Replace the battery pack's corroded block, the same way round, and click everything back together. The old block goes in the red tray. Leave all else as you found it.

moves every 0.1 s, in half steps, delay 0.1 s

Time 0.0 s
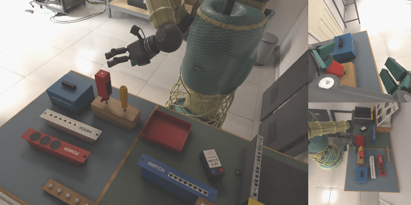C547 R476617410428563529563541566112e485527496

hold
R496500504503494500500
R485498510506484500500
R475496517506476500500
R469496520507468498500
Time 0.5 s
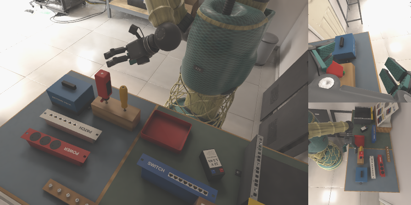C547 R473616412425562523556539573112e483527502

R468496522508466500500e463512564
R466496520510464498500e460516567
R466496520510464498500e461516571
R466496523508466500500e463518573
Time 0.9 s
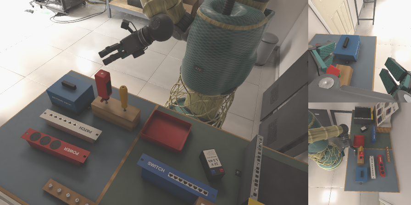C547 R465616417422562507534533588112e475530516

R468496522508466500500e463524575
R466496520510464498500e461528580
R466498520510464498500e461532580
R466498517508466500500e453546577
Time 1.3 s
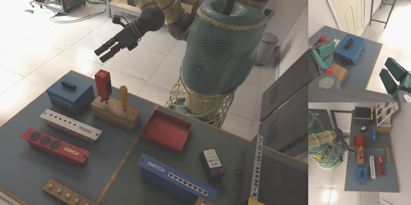C547 R458615421423563491509526596112e466536533

R468500513508466500500e434570573
R466502509508464500500e437572570
R466506503508464500500e457558561
R470504496508466500500e468550553
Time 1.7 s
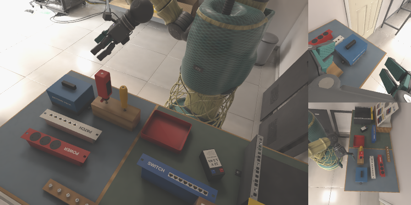C547 R450616424428564475483519597112e454550548

R473506488510466498500e471548544
R469510483510464498500e472546537
R469512481508464500500e475544531
R471512478508464500500e476542527
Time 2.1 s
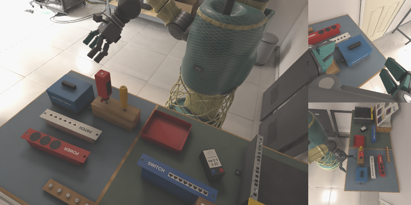C547 R443618420437567461458512590112e448560557

R470514476508466500500e478542523
R470514476508466500500
R470514476508464500500
R471512475508464500500
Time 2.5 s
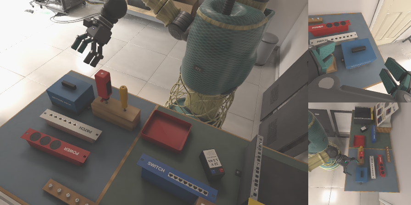C547 R437621415449571451436506576112e444568561

R470514476510464498500
R471514478510464498500e482534504
R471512478508466500500
R471512478507466498500
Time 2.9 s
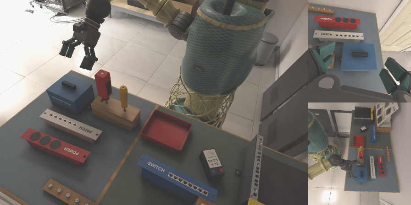C547 R430624410464575445418502557112e441574561

R477510480507470498500
R483510486506478500500
R490504490503486500500
hold
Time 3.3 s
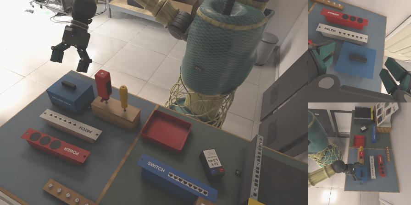C547 R426627407474578443409500541112e438577560

hold
hold
hold
R493518490500502500488
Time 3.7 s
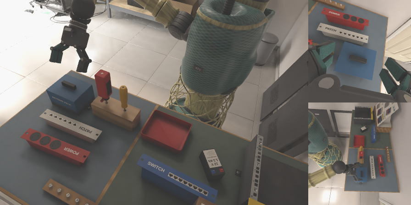C547 R426626407475578442409500541112e438577560

R486536480501502501475
R486546475
R487544479500502500500e490510476
R493536487
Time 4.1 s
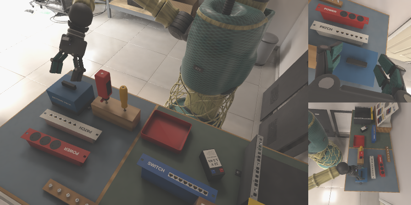C547 R422635402473578443409500542087e437578555

R497534494
R500530497
R501526499
R500516500
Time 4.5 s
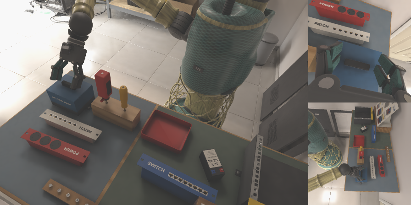C547 R422642401473578443409500543087e436579553

hold
hold
R503498500500500500460
R501498499500500500460
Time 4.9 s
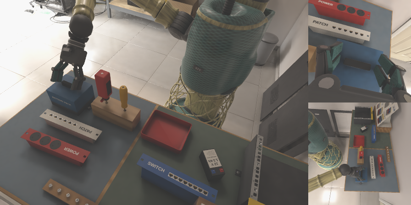C547 R422643402473578443409500542085e436579553

R501498499500500500460
R501500499500500500460
R500500500500500500490
R500500500500500500490
R500500500500500500490
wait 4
R500492500
R500482500
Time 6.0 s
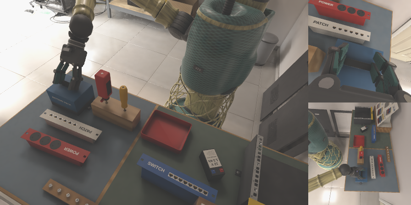C547 R422643401474578443409500542063e436579553

R501474501
R501468501
R503474500e500500503
R501474499
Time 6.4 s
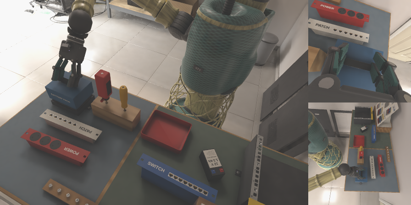C547 R422637402474578443409500542063e436578554

R500482500
hold
hold
hold
R503470500
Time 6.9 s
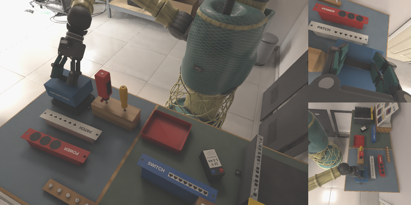C547 R422635402474578443409500542063e436578554

R506442503
R524428518
R544434535e515490537
R561456552e513502549
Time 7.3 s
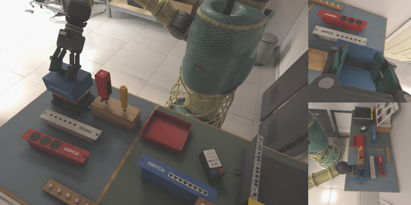C547 R425624404473578443409500542063e439575559

R574484561e512512556
R583500561e511514555
R583508556e509514545
R571532544e503518534
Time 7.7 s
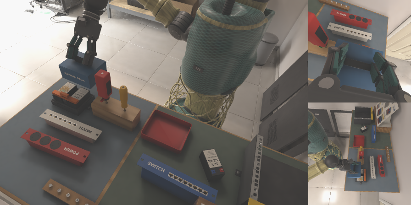C547 R441620417473577443410500543063e442577570

R554562533e496526518
R528586517e489528509
R510594504e484528496
R503582500e486524492
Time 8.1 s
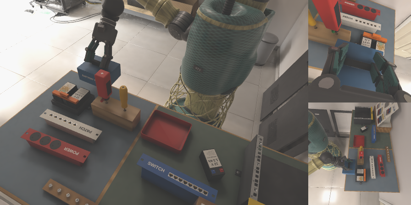C547 R450634423473578443409500542063e440583572

R503564500e489520492
R503544500e491514494
R501530501500500500523e496510496
R501516501e499504499
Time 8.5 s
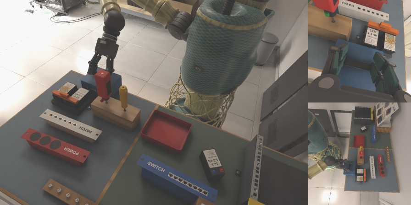C547 R450647423474578443409500542063e438586571

Re499502499
hold
hold
hold
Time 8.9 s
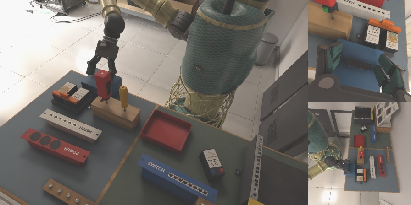C547 R450649423474578443409501542086e438587571

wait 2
R501476499
R497452497501500501505
R480442489
R459448476500500500513e503488491
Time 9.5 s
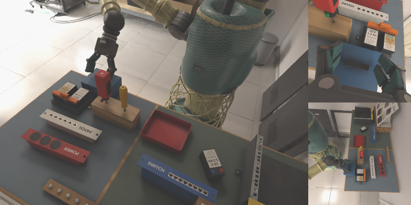C547 R450642422473578443409500542090e439583571

R439472465
R426498461499500501509
R425506460
R430508463499500501505
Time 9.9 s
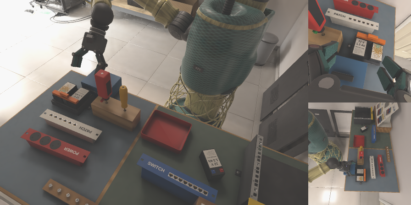C547 R436638415473578443409500542108e438582566

R443504470e491504475
R460504478
R480502489
R494500497
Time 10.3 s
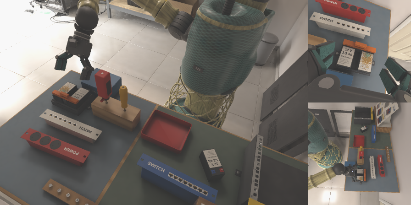C547 R424639409473578443409500542112e437582562

hold
hold
R494504477500502500482
R487508456500500500460
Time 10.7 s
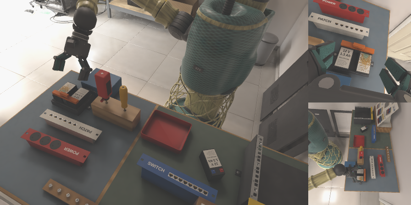C547 R424639409473577443409500542112e437581560

R481512442500500500460
R479512441500500500461e492488439
R482516452
R490522468499500501500
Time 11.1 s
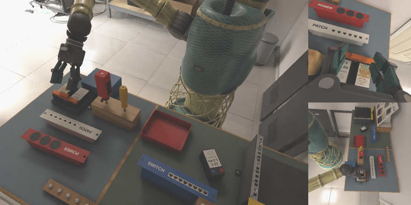C547 R419642397473578443410500543060e435578547

R496524484
R499524496
R501516499
hold
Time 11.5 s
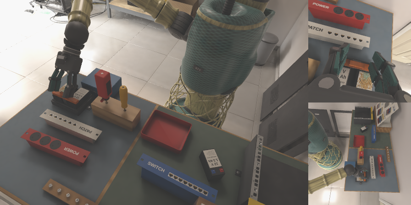C547 R418647394473577443410500543060e435578545

hold
R501500501500500500460
R500500500500500500460
R500500500500500500460
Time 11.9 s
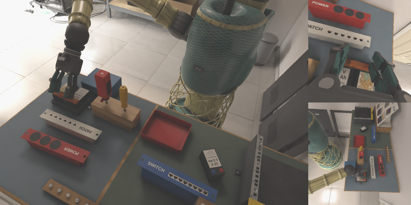C547 R418647394473577443410500543044e435578545

R501498499500500500490
R501498499500500500490
R501498499500500500490
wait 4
R500488500
R501476501
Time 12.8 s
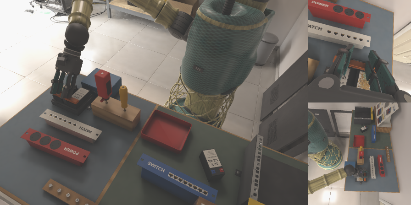C547 R418647394473577442410500543039e435578545

R501464501
R503470500
R501482499
hold
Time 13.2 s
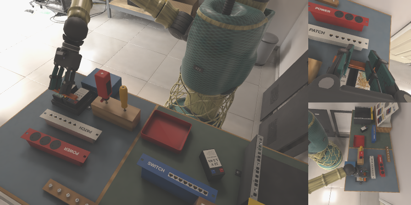C547 R418641394473577443410500543039e436576546

hold
hold
R499498521e496516524
R496498547
R492496559
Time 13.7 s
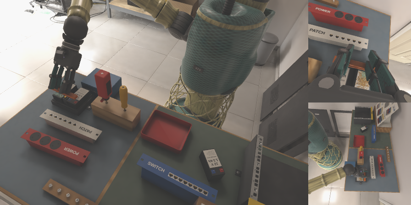C547 R418641397473577443410500543039e435579551

R494498558
R495498554
R495498557
R494496558
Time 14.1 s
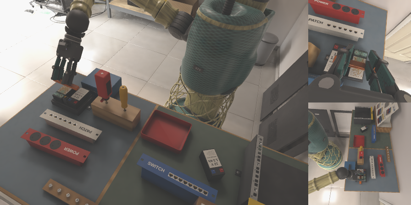C547 R417640410473577442410500543039e436585565

R494496558
R495498557e504546557
R494498555
R494502555
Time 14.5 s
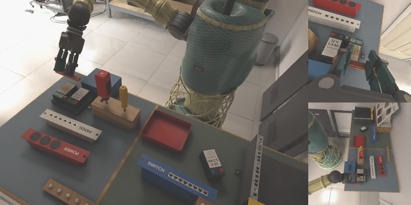C547 R415640423473577442409500543039e437595578

R494510555
R496538547
R496566535
R496578518
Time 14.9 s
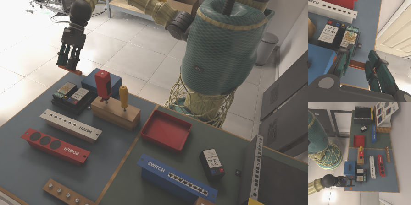C547 R414646434473577442410500543039e438607588

R500574506
R503556500
R503536500500500500521
R501518499
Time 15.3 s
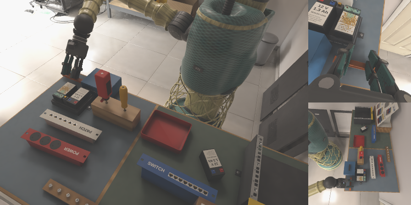C547 R414660436473577443410500543039e438611589

R501504499
hold
hold
hold
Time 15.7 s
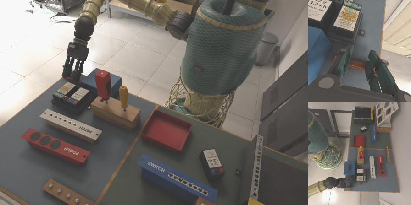C547 R414662436473577442409500543053e438611589

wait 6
R501498499
hold
hold
hold
R503468500
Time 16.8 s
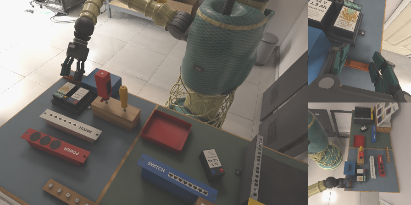C547 R414662435473577442409500543060e438611588

R501436499e503486500
R503412491e503468491
R504410476e500450475
R504432442e494424444
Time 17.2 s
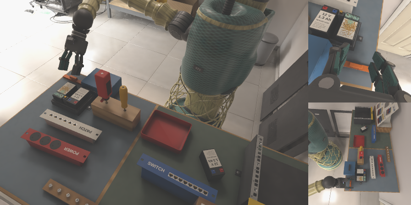C547 R414647434473577442409500542060e438604586

R506464411e489408411
R507486392e489410394
R506502397e490430395
R503528428e491464424
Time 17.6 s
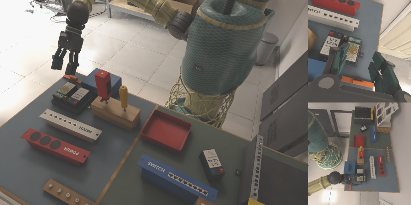C547 R415640415473578443410500543060e436586565

R502550460e490494456
R501552487e490512482
R501546499
R501540501
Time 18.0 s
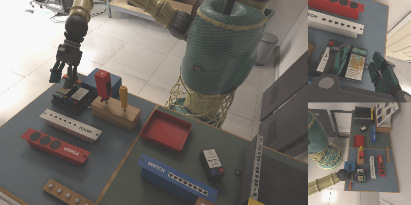C547 R415649407473577443410500543060e434586559

R500536500
R500522500
hold
R503498500
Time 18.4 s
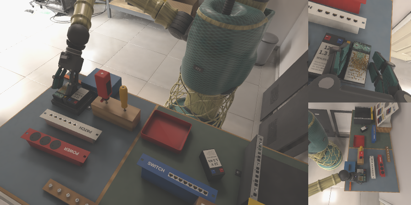C547 R415656407473577442410500543060e433587558

R503498500500500500460
R501500499500500500460
R500500500500500500460
R501500499500500500460
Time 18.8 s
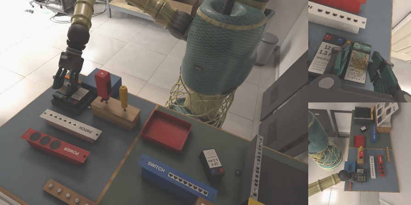C547 R415656407473577442410500543047e433587558

R501500499500500500490
R501500499500500500490
R500500500500500500490
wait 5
R501476499
R503452500
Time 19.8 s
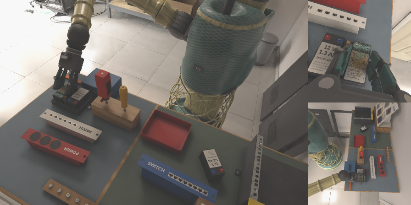C547 R415655407473577442410500543047e434587559

R503430500e509484508
R504420501e510484510
R510412504e513478510
R523410508e516476513
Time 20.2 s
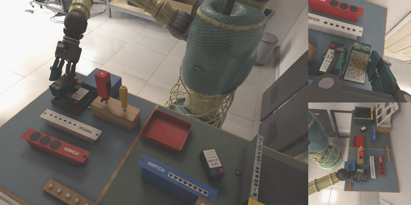C547 R415639408473577443410500543047e436582560

R544432515e514482517
R565464522e512490522
R580486530e512496525
R591494533e512498528
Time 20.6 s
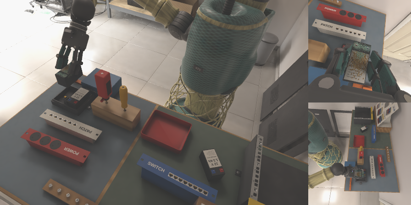C547 R428629412473577442410500543047e439580566

R598496534e512496525
R602498530e512490517
R603500520e513478501
R605498507e514466486
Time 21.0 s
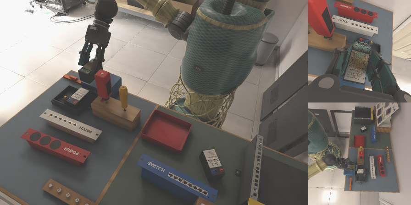C547 R449629418473577442410500543047e441577569

R606498492e515454462
R603500478e518440445
R600500466e525430429
R597498458e527430418
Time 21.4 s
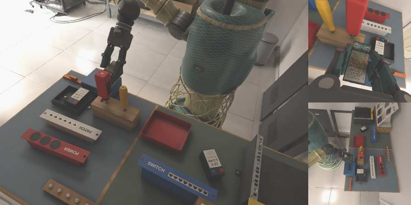C547 R471629414473577442410500543047e445564558

R596498454e530432412
R596498454e536434406
R594498452e538438406
R591498449e541444403
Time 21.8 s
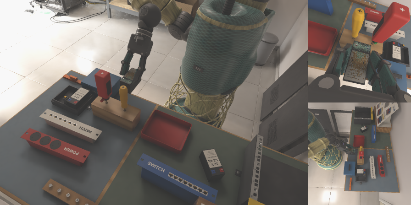C547 R492629404473577442410500543047e453550538

R586498444e544452400
R580498438e545456399
R571498435500500500500e545464402
R563498433e543472408
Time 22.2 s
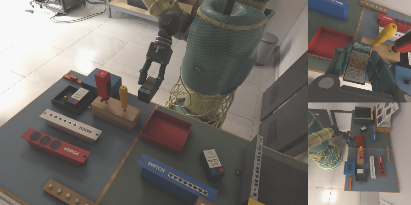C547 R509629391472577443410500543047e463540516

R551496433e539480417
R544496437e536486426
R539498443e532492436
R535500447
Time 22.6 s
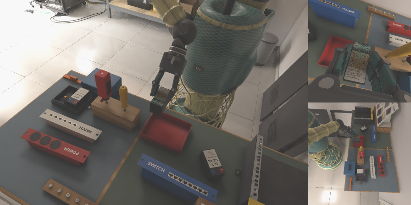C547 R519629377472577443410500543047e471536499

R529506453
R525516460
R521534470500498500500e512510450
R514550480e504518450
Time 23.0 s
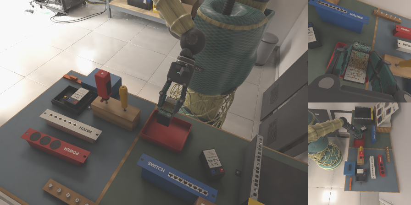C547 R525634368473577443410500543047e476537488

R507556490e501518459
R503548497e500514472
R501524501
R500504503
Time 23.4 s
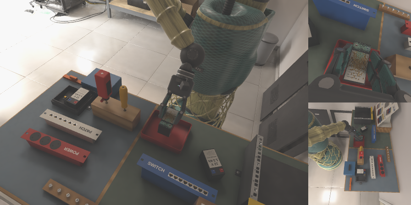C547 R525644366473577442409500542047e476540481

hold
hold
R501516501
R503534500
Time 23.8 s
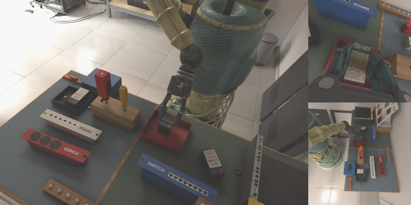C547 R525646367473577443409500542047e476540480

R503538500e497516475
R501532501
R500524503
R500520500500500500522
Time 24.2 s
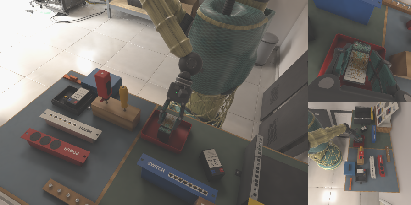C547 R525654366473577443409500542047e475543475

R500512500
hold
hold
hold
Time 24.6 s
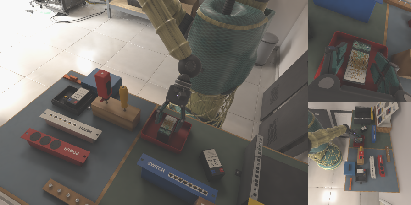C547 R525655366473577443409500542070e475543474

hold
R501472499
R501442499e505480532
R510422496500496500500e503478540
R517420488500492500508e506478534
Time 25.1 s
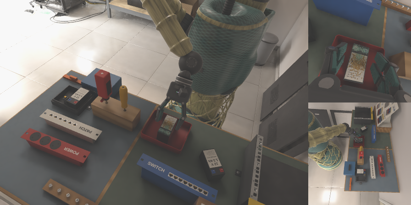C547 R526647366473577442409500542070e476540480

R531440477500484500500e506488514
R543466467500478500510e504502490
R548488463500476500500e501510476
R548498463497476500506e501514470
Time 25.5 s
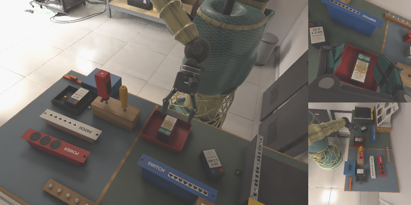C547 R533636360481577440405500530084e477539479

R548500465497476500500e501516470
R546500464499476499506e500518469
R548500463499476499500e500518469
R548500463499476499506e501520467
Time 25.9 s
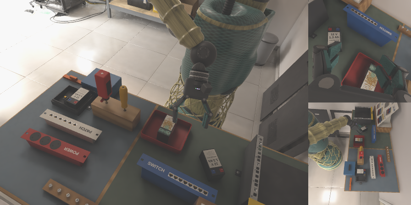C547 R543636353492577436401500512096e478543472

R548500465499476499500e498522467
R548498465497476500506e500522466
R548500465497474500500e500524466
R545500465499476499504e500526466
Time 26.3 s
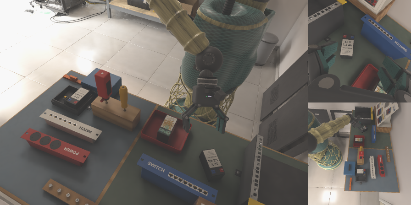C547 R554636345503576435400500494108e478547465

R541500470500480500500e500524469
R534498477500482500500
R518498487499490499500
R506498497
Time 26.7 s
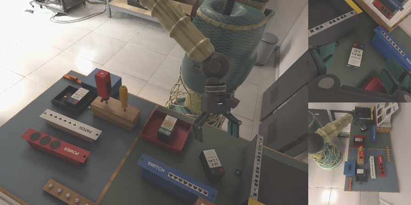C547 R562636338513576437402500480111e479552459

R501500501
hold
hold
hold
hold
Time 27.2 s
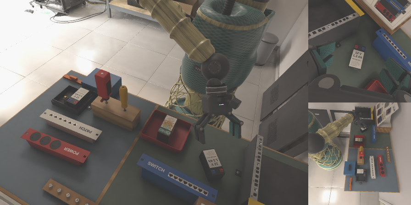C547 R562636338514576436402500479111e479552459

R500502500
hold
hold
hold
R503522483500500500479
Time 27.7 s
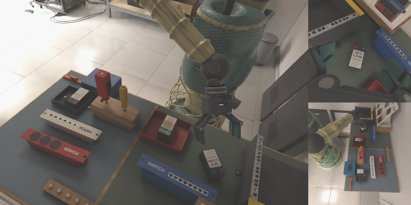C547 R562636338514576436402500479111e479552459

R505544466500502500461
R507556459e516526455
R505552466e512526459
R504546482e510520470
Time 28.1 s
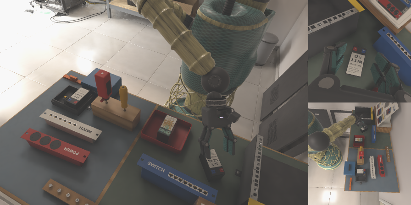C547 R563647331513576436402500480072e482557450

R501538493e505516480
R501538499e501516484
R500534500e501514487
R500520500e501508493
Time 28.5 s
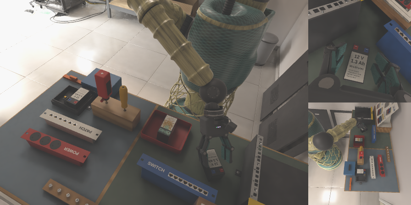C547 R563655330513576436402500480072e482560447

Re500502497
hold
hold
R500502500500502500460
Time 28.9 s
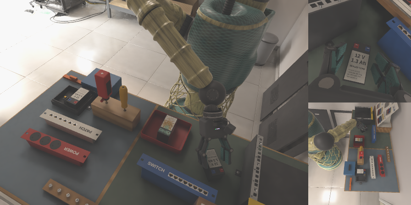C547 R563656330513576436402500480072e482560446

R500500500500502500460
R500500500500500500460
R500500500500500500460
R500500500500500500490
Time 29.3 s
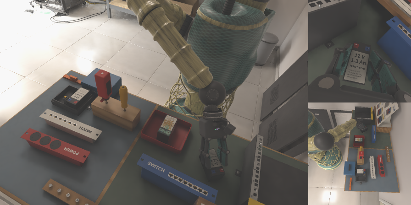C547 R563656330512576436402500481047e483560446

R500500500500500500490
R500500500500500500490
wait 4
R500468500
R500436500e499476524
R500406503e495470534
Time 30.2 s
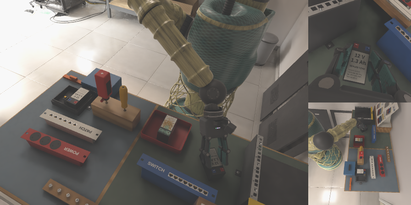C547 R563650330512576436402500481047e483557449

R496396507e492470537
R489412514e489472540
R482438524500502500500e485478541
R475462534499504501500e482482541
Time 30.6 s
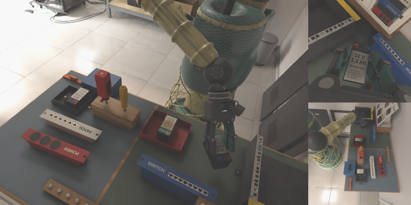C547 R561632333512576436402500482047e480552457

R468476541499506501500
R462488547499506499500
R457494553500506500500
R453498560500508500500e468490558
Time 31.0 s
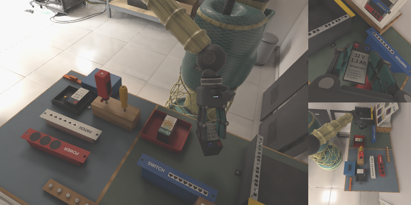C547 R553629343509576435401500486047e475548468

R448498567500510500500e463492567
R442498574500510500500e460492575
R436496580500510500500e460492584
R433496583501510501500e460496590
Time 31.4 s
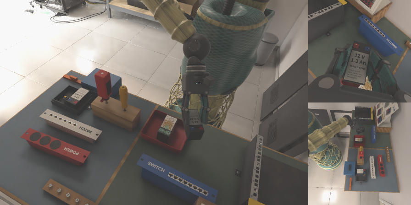C547 R540629359504575434400500493047e466546485

R432498584501510501500e459500594
R432498584500510500500e460504598
R432498587500510500500e460510601
R430496586501512501500e462516602
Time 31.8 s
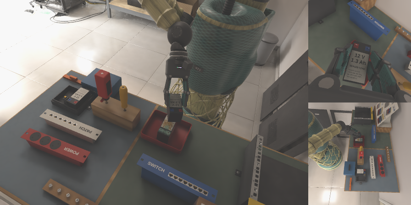C547 R525630377500575434400500501047e457547506

R427496583501512501500
R425498577500512500500
R419498572500512500500e465538605
R412496565501510501500e464548602
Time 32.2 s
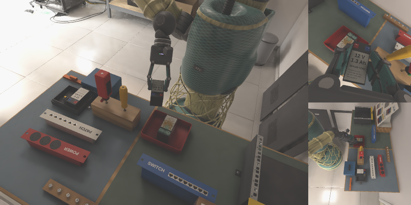C547 R509629395494575435400500509047e449554529

R406496559501510501500e469552601
R405496555500512500500e473554597
R403498551500512500500e476558591
R402496549500512500500e481562588
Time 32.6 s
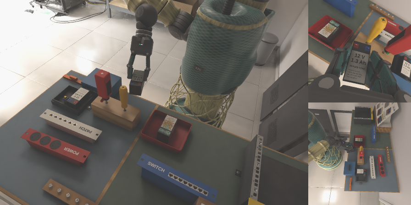C547 R488630407489576435401500517047e442566551

R402496549500512500500e486564586
R402496546501512501500e487564577
R400494542501512501500
R396496530500512500500
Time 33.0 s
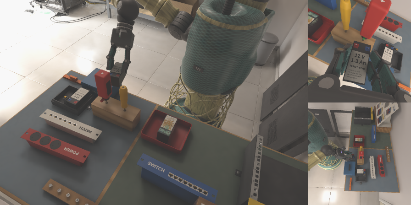C547 R466630417484576437403500525047e439580568

R394496517499512501500
R391496500500512503500
R392494484501512501500
R395494470500512500500e491502477
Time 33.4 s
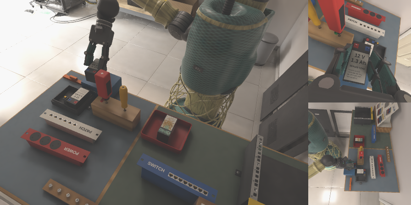C547 R443630418479576439406500533047e438586572

R398494462499512501500e490496468
R403496462499510501500e492488462
R415498464500510503500e492486462
R430514471500508503500
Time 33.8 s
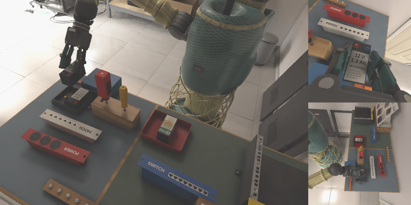C547 R422630411474576440409500540047e436585565

R449534478499506501500
R472550489
R491554497
R501550499
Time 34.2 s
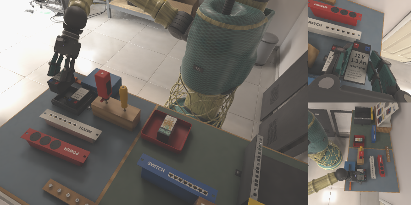C547 R415641408472576441410500543047e434587562

R504540499e494514494
R503522500e494514497
Re499504499
hold
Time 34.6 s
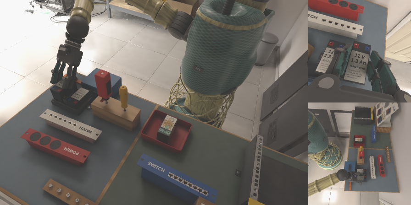C547 R415647408472576441410500543047e433589561

hold
hold
hold
hold
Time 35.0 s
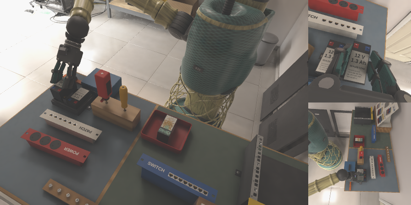C547 R415647408472576441410500543047e433589561

R503494500
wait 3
R501500501
R501506501
R500510500
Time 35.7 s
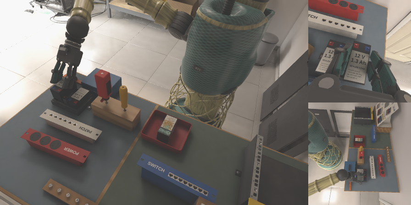C547 R415648408472576441410500543047e433589561

R501510499
R503512500
R504514501
R501508501
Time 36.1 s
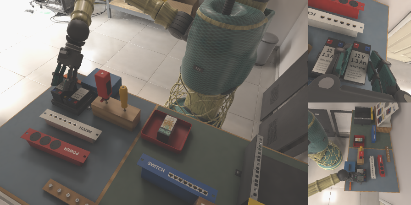C547 R415651408472576441410500543047e433589560

hold
hold
R503510500
R503524500
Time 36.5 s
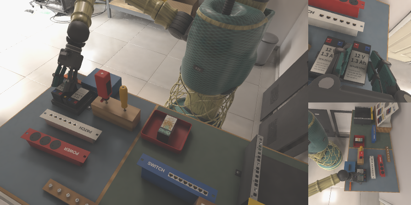C547 R415653408472576441410500543047e433590560

R503518500
hold
hold
hold
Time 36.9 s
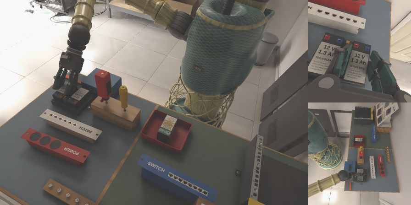C547 R415656408472576441410500543047e432590560

R500500500500502500511
hold
R503500500500500500500
hold
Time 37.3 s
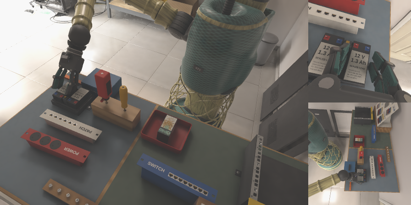C547 R415656408472576441410500543059e432590560

hold
hold
R500472500e501500504
R501444504500500500508e506492511
R503428523e510494530
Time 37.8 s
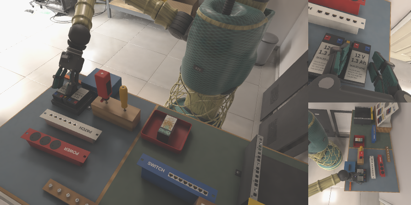C547 R415652408472575441410500543059e433590561

R503430545501500501523e513506549
R502456572503500500500
R501484591501498499523
R501498599501498499500
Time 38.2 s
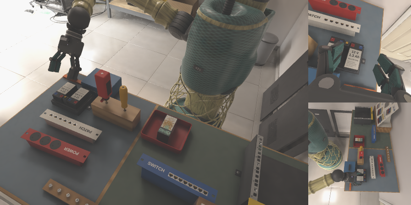C547 R415640420472576441410500543087e436596576

R503504600503500500518
R504522588504500499500
R502540569
R499550538
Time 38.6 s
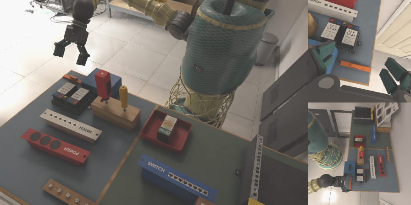C547 R416643440473577442409500542112e440615593

R502546513
R503528500
hold
hold
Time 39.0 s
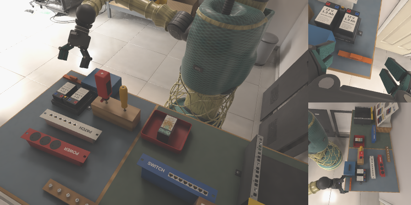C547 R416651443473577442409500542112e440619595

hold
hold
hold
hold
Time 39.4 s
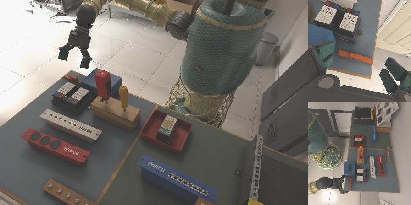C547 R416651443473577442409500542112e440619595

R501500499
hold
hold
hold
R497512480500500500466
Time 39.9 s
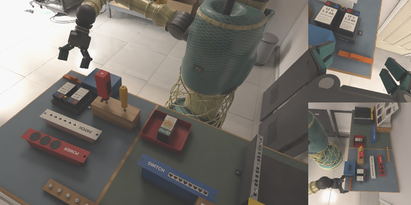C547 R416651443473577442409500542112e440619595

R492528462500500500460
R492534462500500500460
R494532475500500500468
R497530489
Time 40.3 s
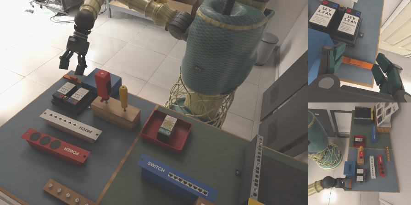C547 R414657436473577443409500542065e438612589

R500530494e496510496
R501518499
hold
hold
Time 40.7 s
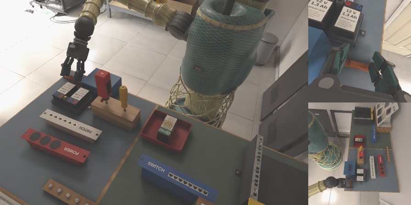C547 R414662435473577443409500542060e437613588

hold
R500500500500500500460
R500500500500500500460
R501498499500500500460
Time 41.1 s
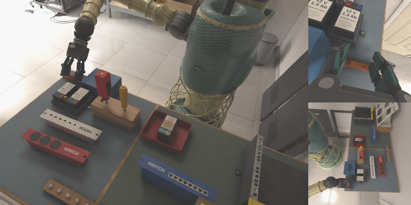C547 R414662435473577442409500542054e437613588

R501498499500500500460
R503498500500500500490
R501500501500500500490
R500500500500500500490
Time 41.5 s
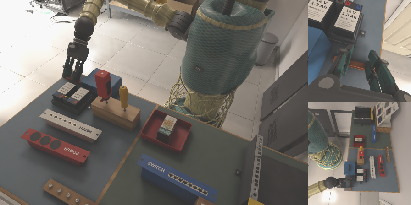C547 R414662435473577442409500542039e437613588

hold
R501498499
hold
hold
R503470500
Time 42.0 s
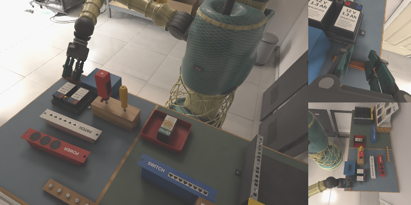C547 R414662435473577442409500542039e437613588

R501440499
R503418494
R504410487
R504424470
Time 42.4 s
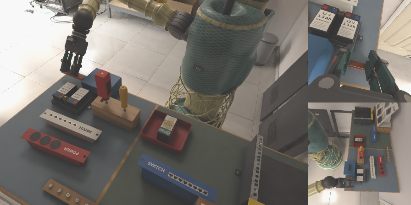C547 R414648435473577442409500542039e438607587

R506450453
R506474445
R509490445e491458449
R508496446499502501500
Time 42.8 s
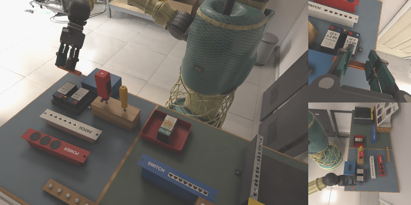C547 R415639425473578443409500542039e436595576

R506500445
R508498443
R508498446
R508498446
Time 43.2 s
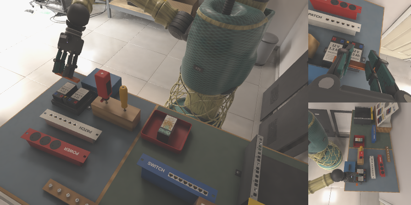C547 R416638413472577443410500543039e435586564

R508500446
R508498446e497478446
R508500446e497482446
R506508450
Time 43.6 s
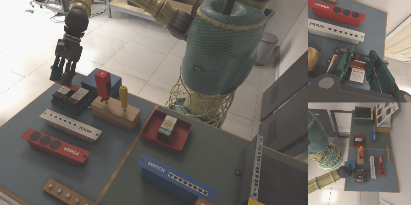C547 R417638401472577443410500543039e435580552

R507518459
R504526476
R501530493
R501518501499500499500
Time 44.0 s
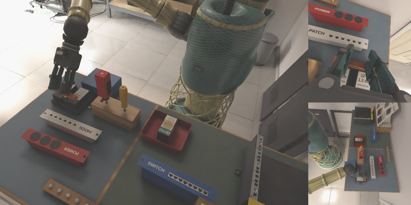C547 R418643393472577443410500543039e434579545

R501504501
hold
hold
R501504499
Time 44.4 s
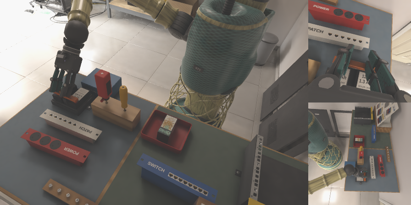C547 R418645394473577442410500543039e434579545

R500508500
R501512499
R501512499
R503510500
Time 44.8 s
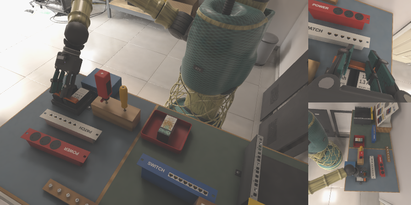C547 R418646394472577442410500543039e434580545

hold
hold
R501502499
hold
R501508499
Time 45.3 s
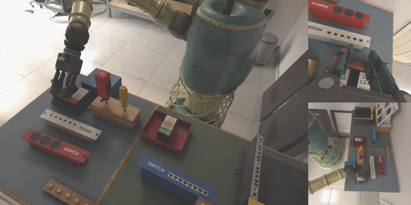C547 R418647394472577442410500543039e434580545

R501514499
R501520499e494512497
R501524499
R501524499
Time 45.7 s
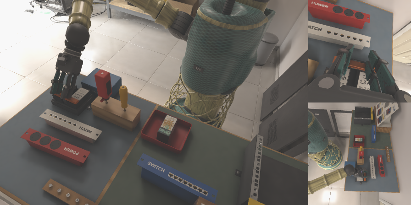C547 R418648394472576442410500543039e433581545

hold
hold
R503510497
R503498497
R503494497
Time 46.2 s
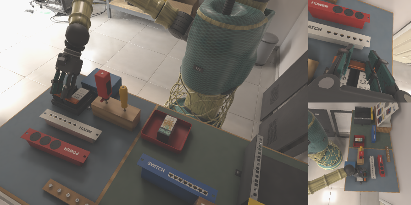C547 R418648394472577442410500543039e434581545

hold
hold
R503496497500500500521
hold
hold
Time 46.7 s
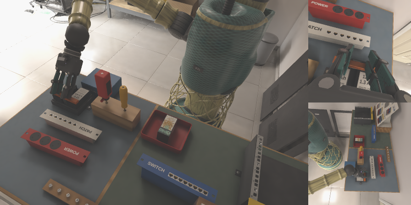C547 R418647393472577442410500543053e434580545

R500500500
hold
hold
hold
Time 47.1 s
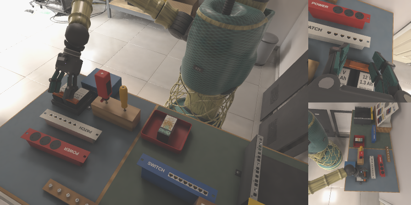C547 R418647393472577442410500543060e434580545

R503474500
R504448504
R517434517e509488525
R533436535
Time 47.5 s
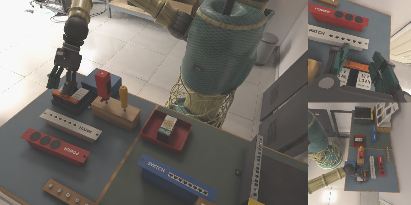C547 R420638395472577442410500543060e435578548

R547458552
R557482564
R563496570501500499500e508520566
R565500571501500499521e506528562
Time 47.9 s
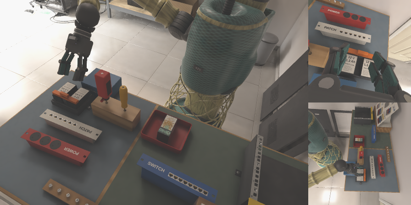C547 R431632408472577442410500543060e438579561

R564502569e508528561
R566502567503498500537e508526558
R566500564e508528555
R562500560501500499519
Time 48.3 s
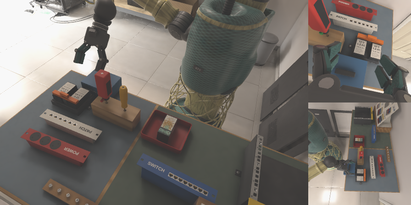C547 R446632423473577442410500543101e439586574

R550502549
R536502535e499528524
R520502517e494522509
hold
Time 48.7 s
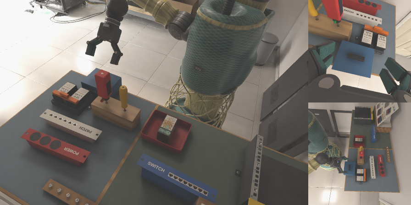C547 R454632431473577443410500543112e440591580

hold
hold
R494516486500500500489
R490532470500500500476
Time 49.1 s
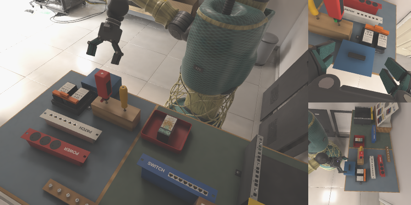C547 R453634430473577443410500543111e439591579

R487542462
R490542465501500501490
R494538477
R497532489
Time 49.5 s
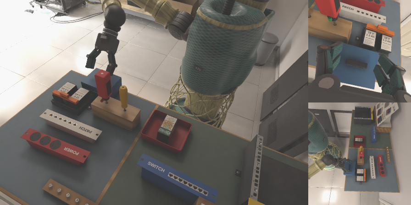C547 R451643423473578444410499543086e437587571

R499530496
R501528499
R501516499
R503504500
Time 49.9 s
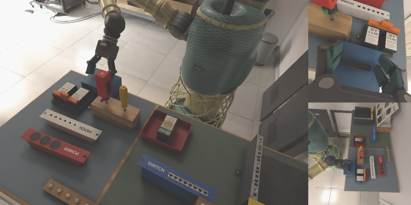C547 R450648422473578443410499543086e437588570

hold
hold
R500498500500500500460
R500498500500500500460
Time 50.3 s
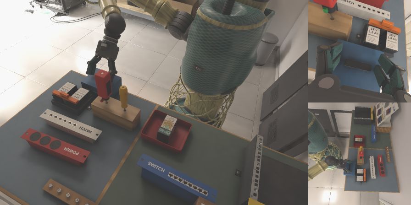C547 R451648422473578443410499543086e437589570

R500500500500500500460
R501500499500500500460
R501500499500500500490
R501500499500500500490e496510501
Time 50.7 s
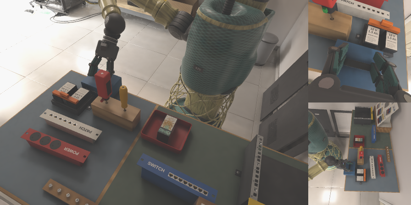C547 R450648422473578443410499543063e437589571

R501500499500500500490e496510501
Re499502501
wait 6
R500502500
hold
hold
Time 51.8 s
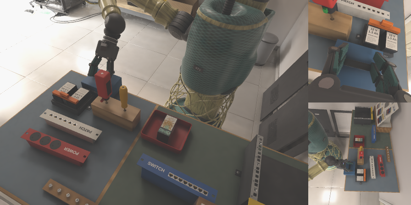C547 R451648422473578443410500543063e436590571

R500476500
R500446500
R503420500
R501406499
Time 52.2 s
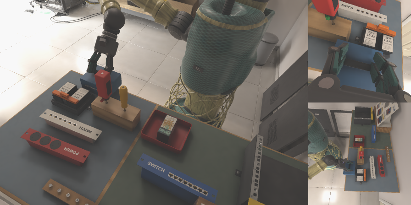C547 R450638423473578443410500543063e438586572

R494404494e513472504
R483412489e510476496
R457440472
R432470456
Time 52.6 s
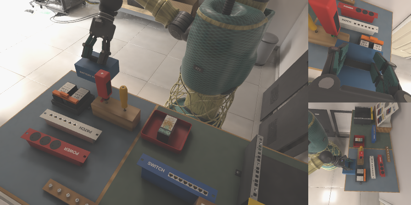C547 R446620420473578444410500543063e440580570

R423490444
R423498442e488490452
R426500439
R431510439
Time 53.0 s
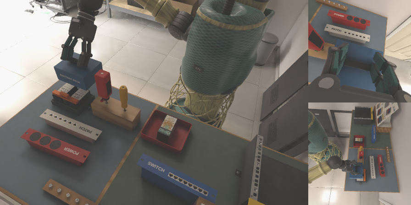C547 R428620407473578444410500543063e438577560

R454536458
R479560479
R493566496e487524493
R500560500e487526499
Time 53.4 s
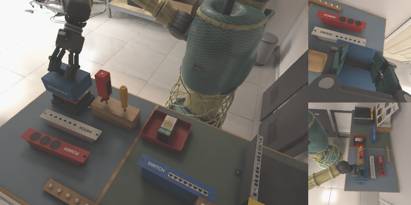C547 R422630401472578443410499543063e436578554

R503552500
R503542500
R503524500
hold
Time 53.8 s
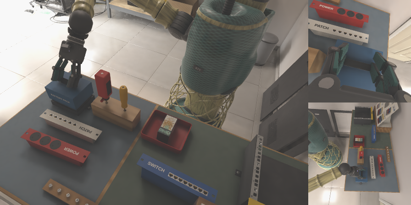C547 R422640401472578443410499543063e435581553

hold
hold
hold
R501506501
R501514501
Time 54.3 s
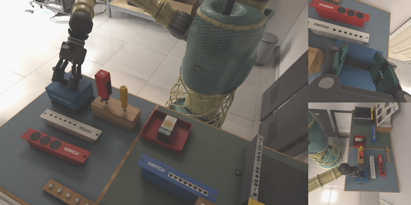C547 R422640401472578443410499543063e435581553

R501518499
R501518499
R501518501
R500526500
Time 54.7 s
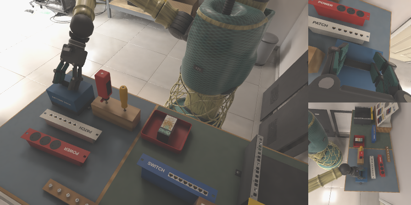C547 R422642401472577443410499543063e434582553

hold
hold
R500510500
R500498500e499502499
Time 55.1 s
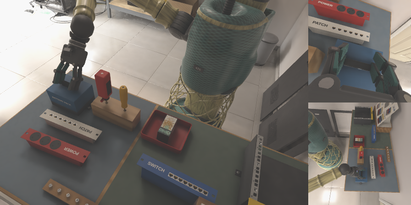C547 R422642401472577443410499543063e434582553

R500496500
hold
R501494499
hold
R500496500501500499527
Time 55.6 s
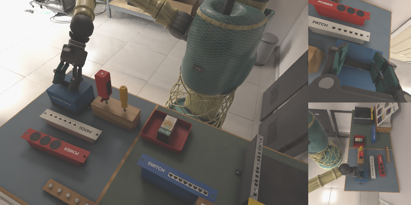C547 R422642401472577443410499543063e434582553

hold
R503500500
R503502500500500500500
hold
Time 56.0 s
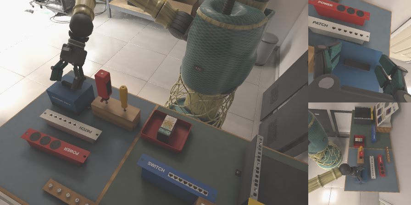C547 R422642401473578444410499543090e434582553

R500500500
hold
hold
R503474500
R504446504500500500513
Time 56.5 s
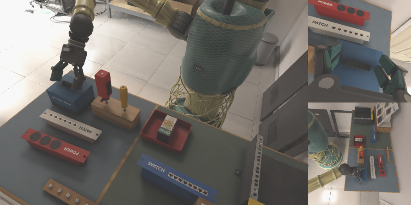C547 R422642401473578444410499543090e434582553

R512428520e512488525
R517430534500500500521e512496537
R517442537e510500535
R514460528
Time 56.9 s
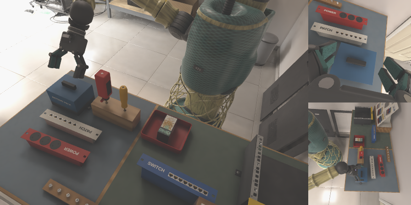C547 R424627406472577443410499543112e437580560

R509480514
hold
hold
hold
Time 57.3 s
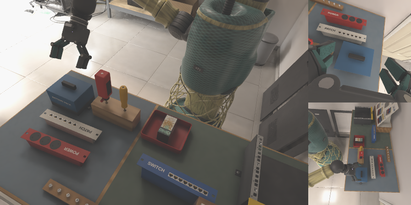C547 R426623409473578443410500543111e438580562

hold
hold
hold
hold
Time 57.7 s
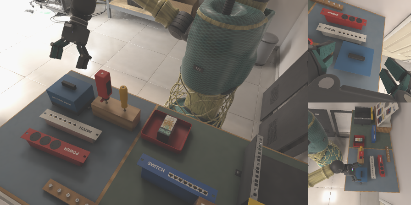C547 R425624409473578443410500543111e438580562

hold
hold
hold
hold
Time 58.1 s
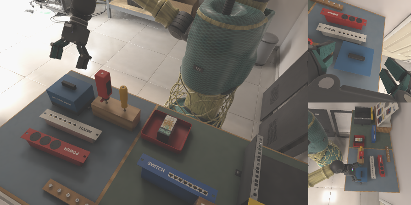C547 R425624409473578443410500543111e438580562

done
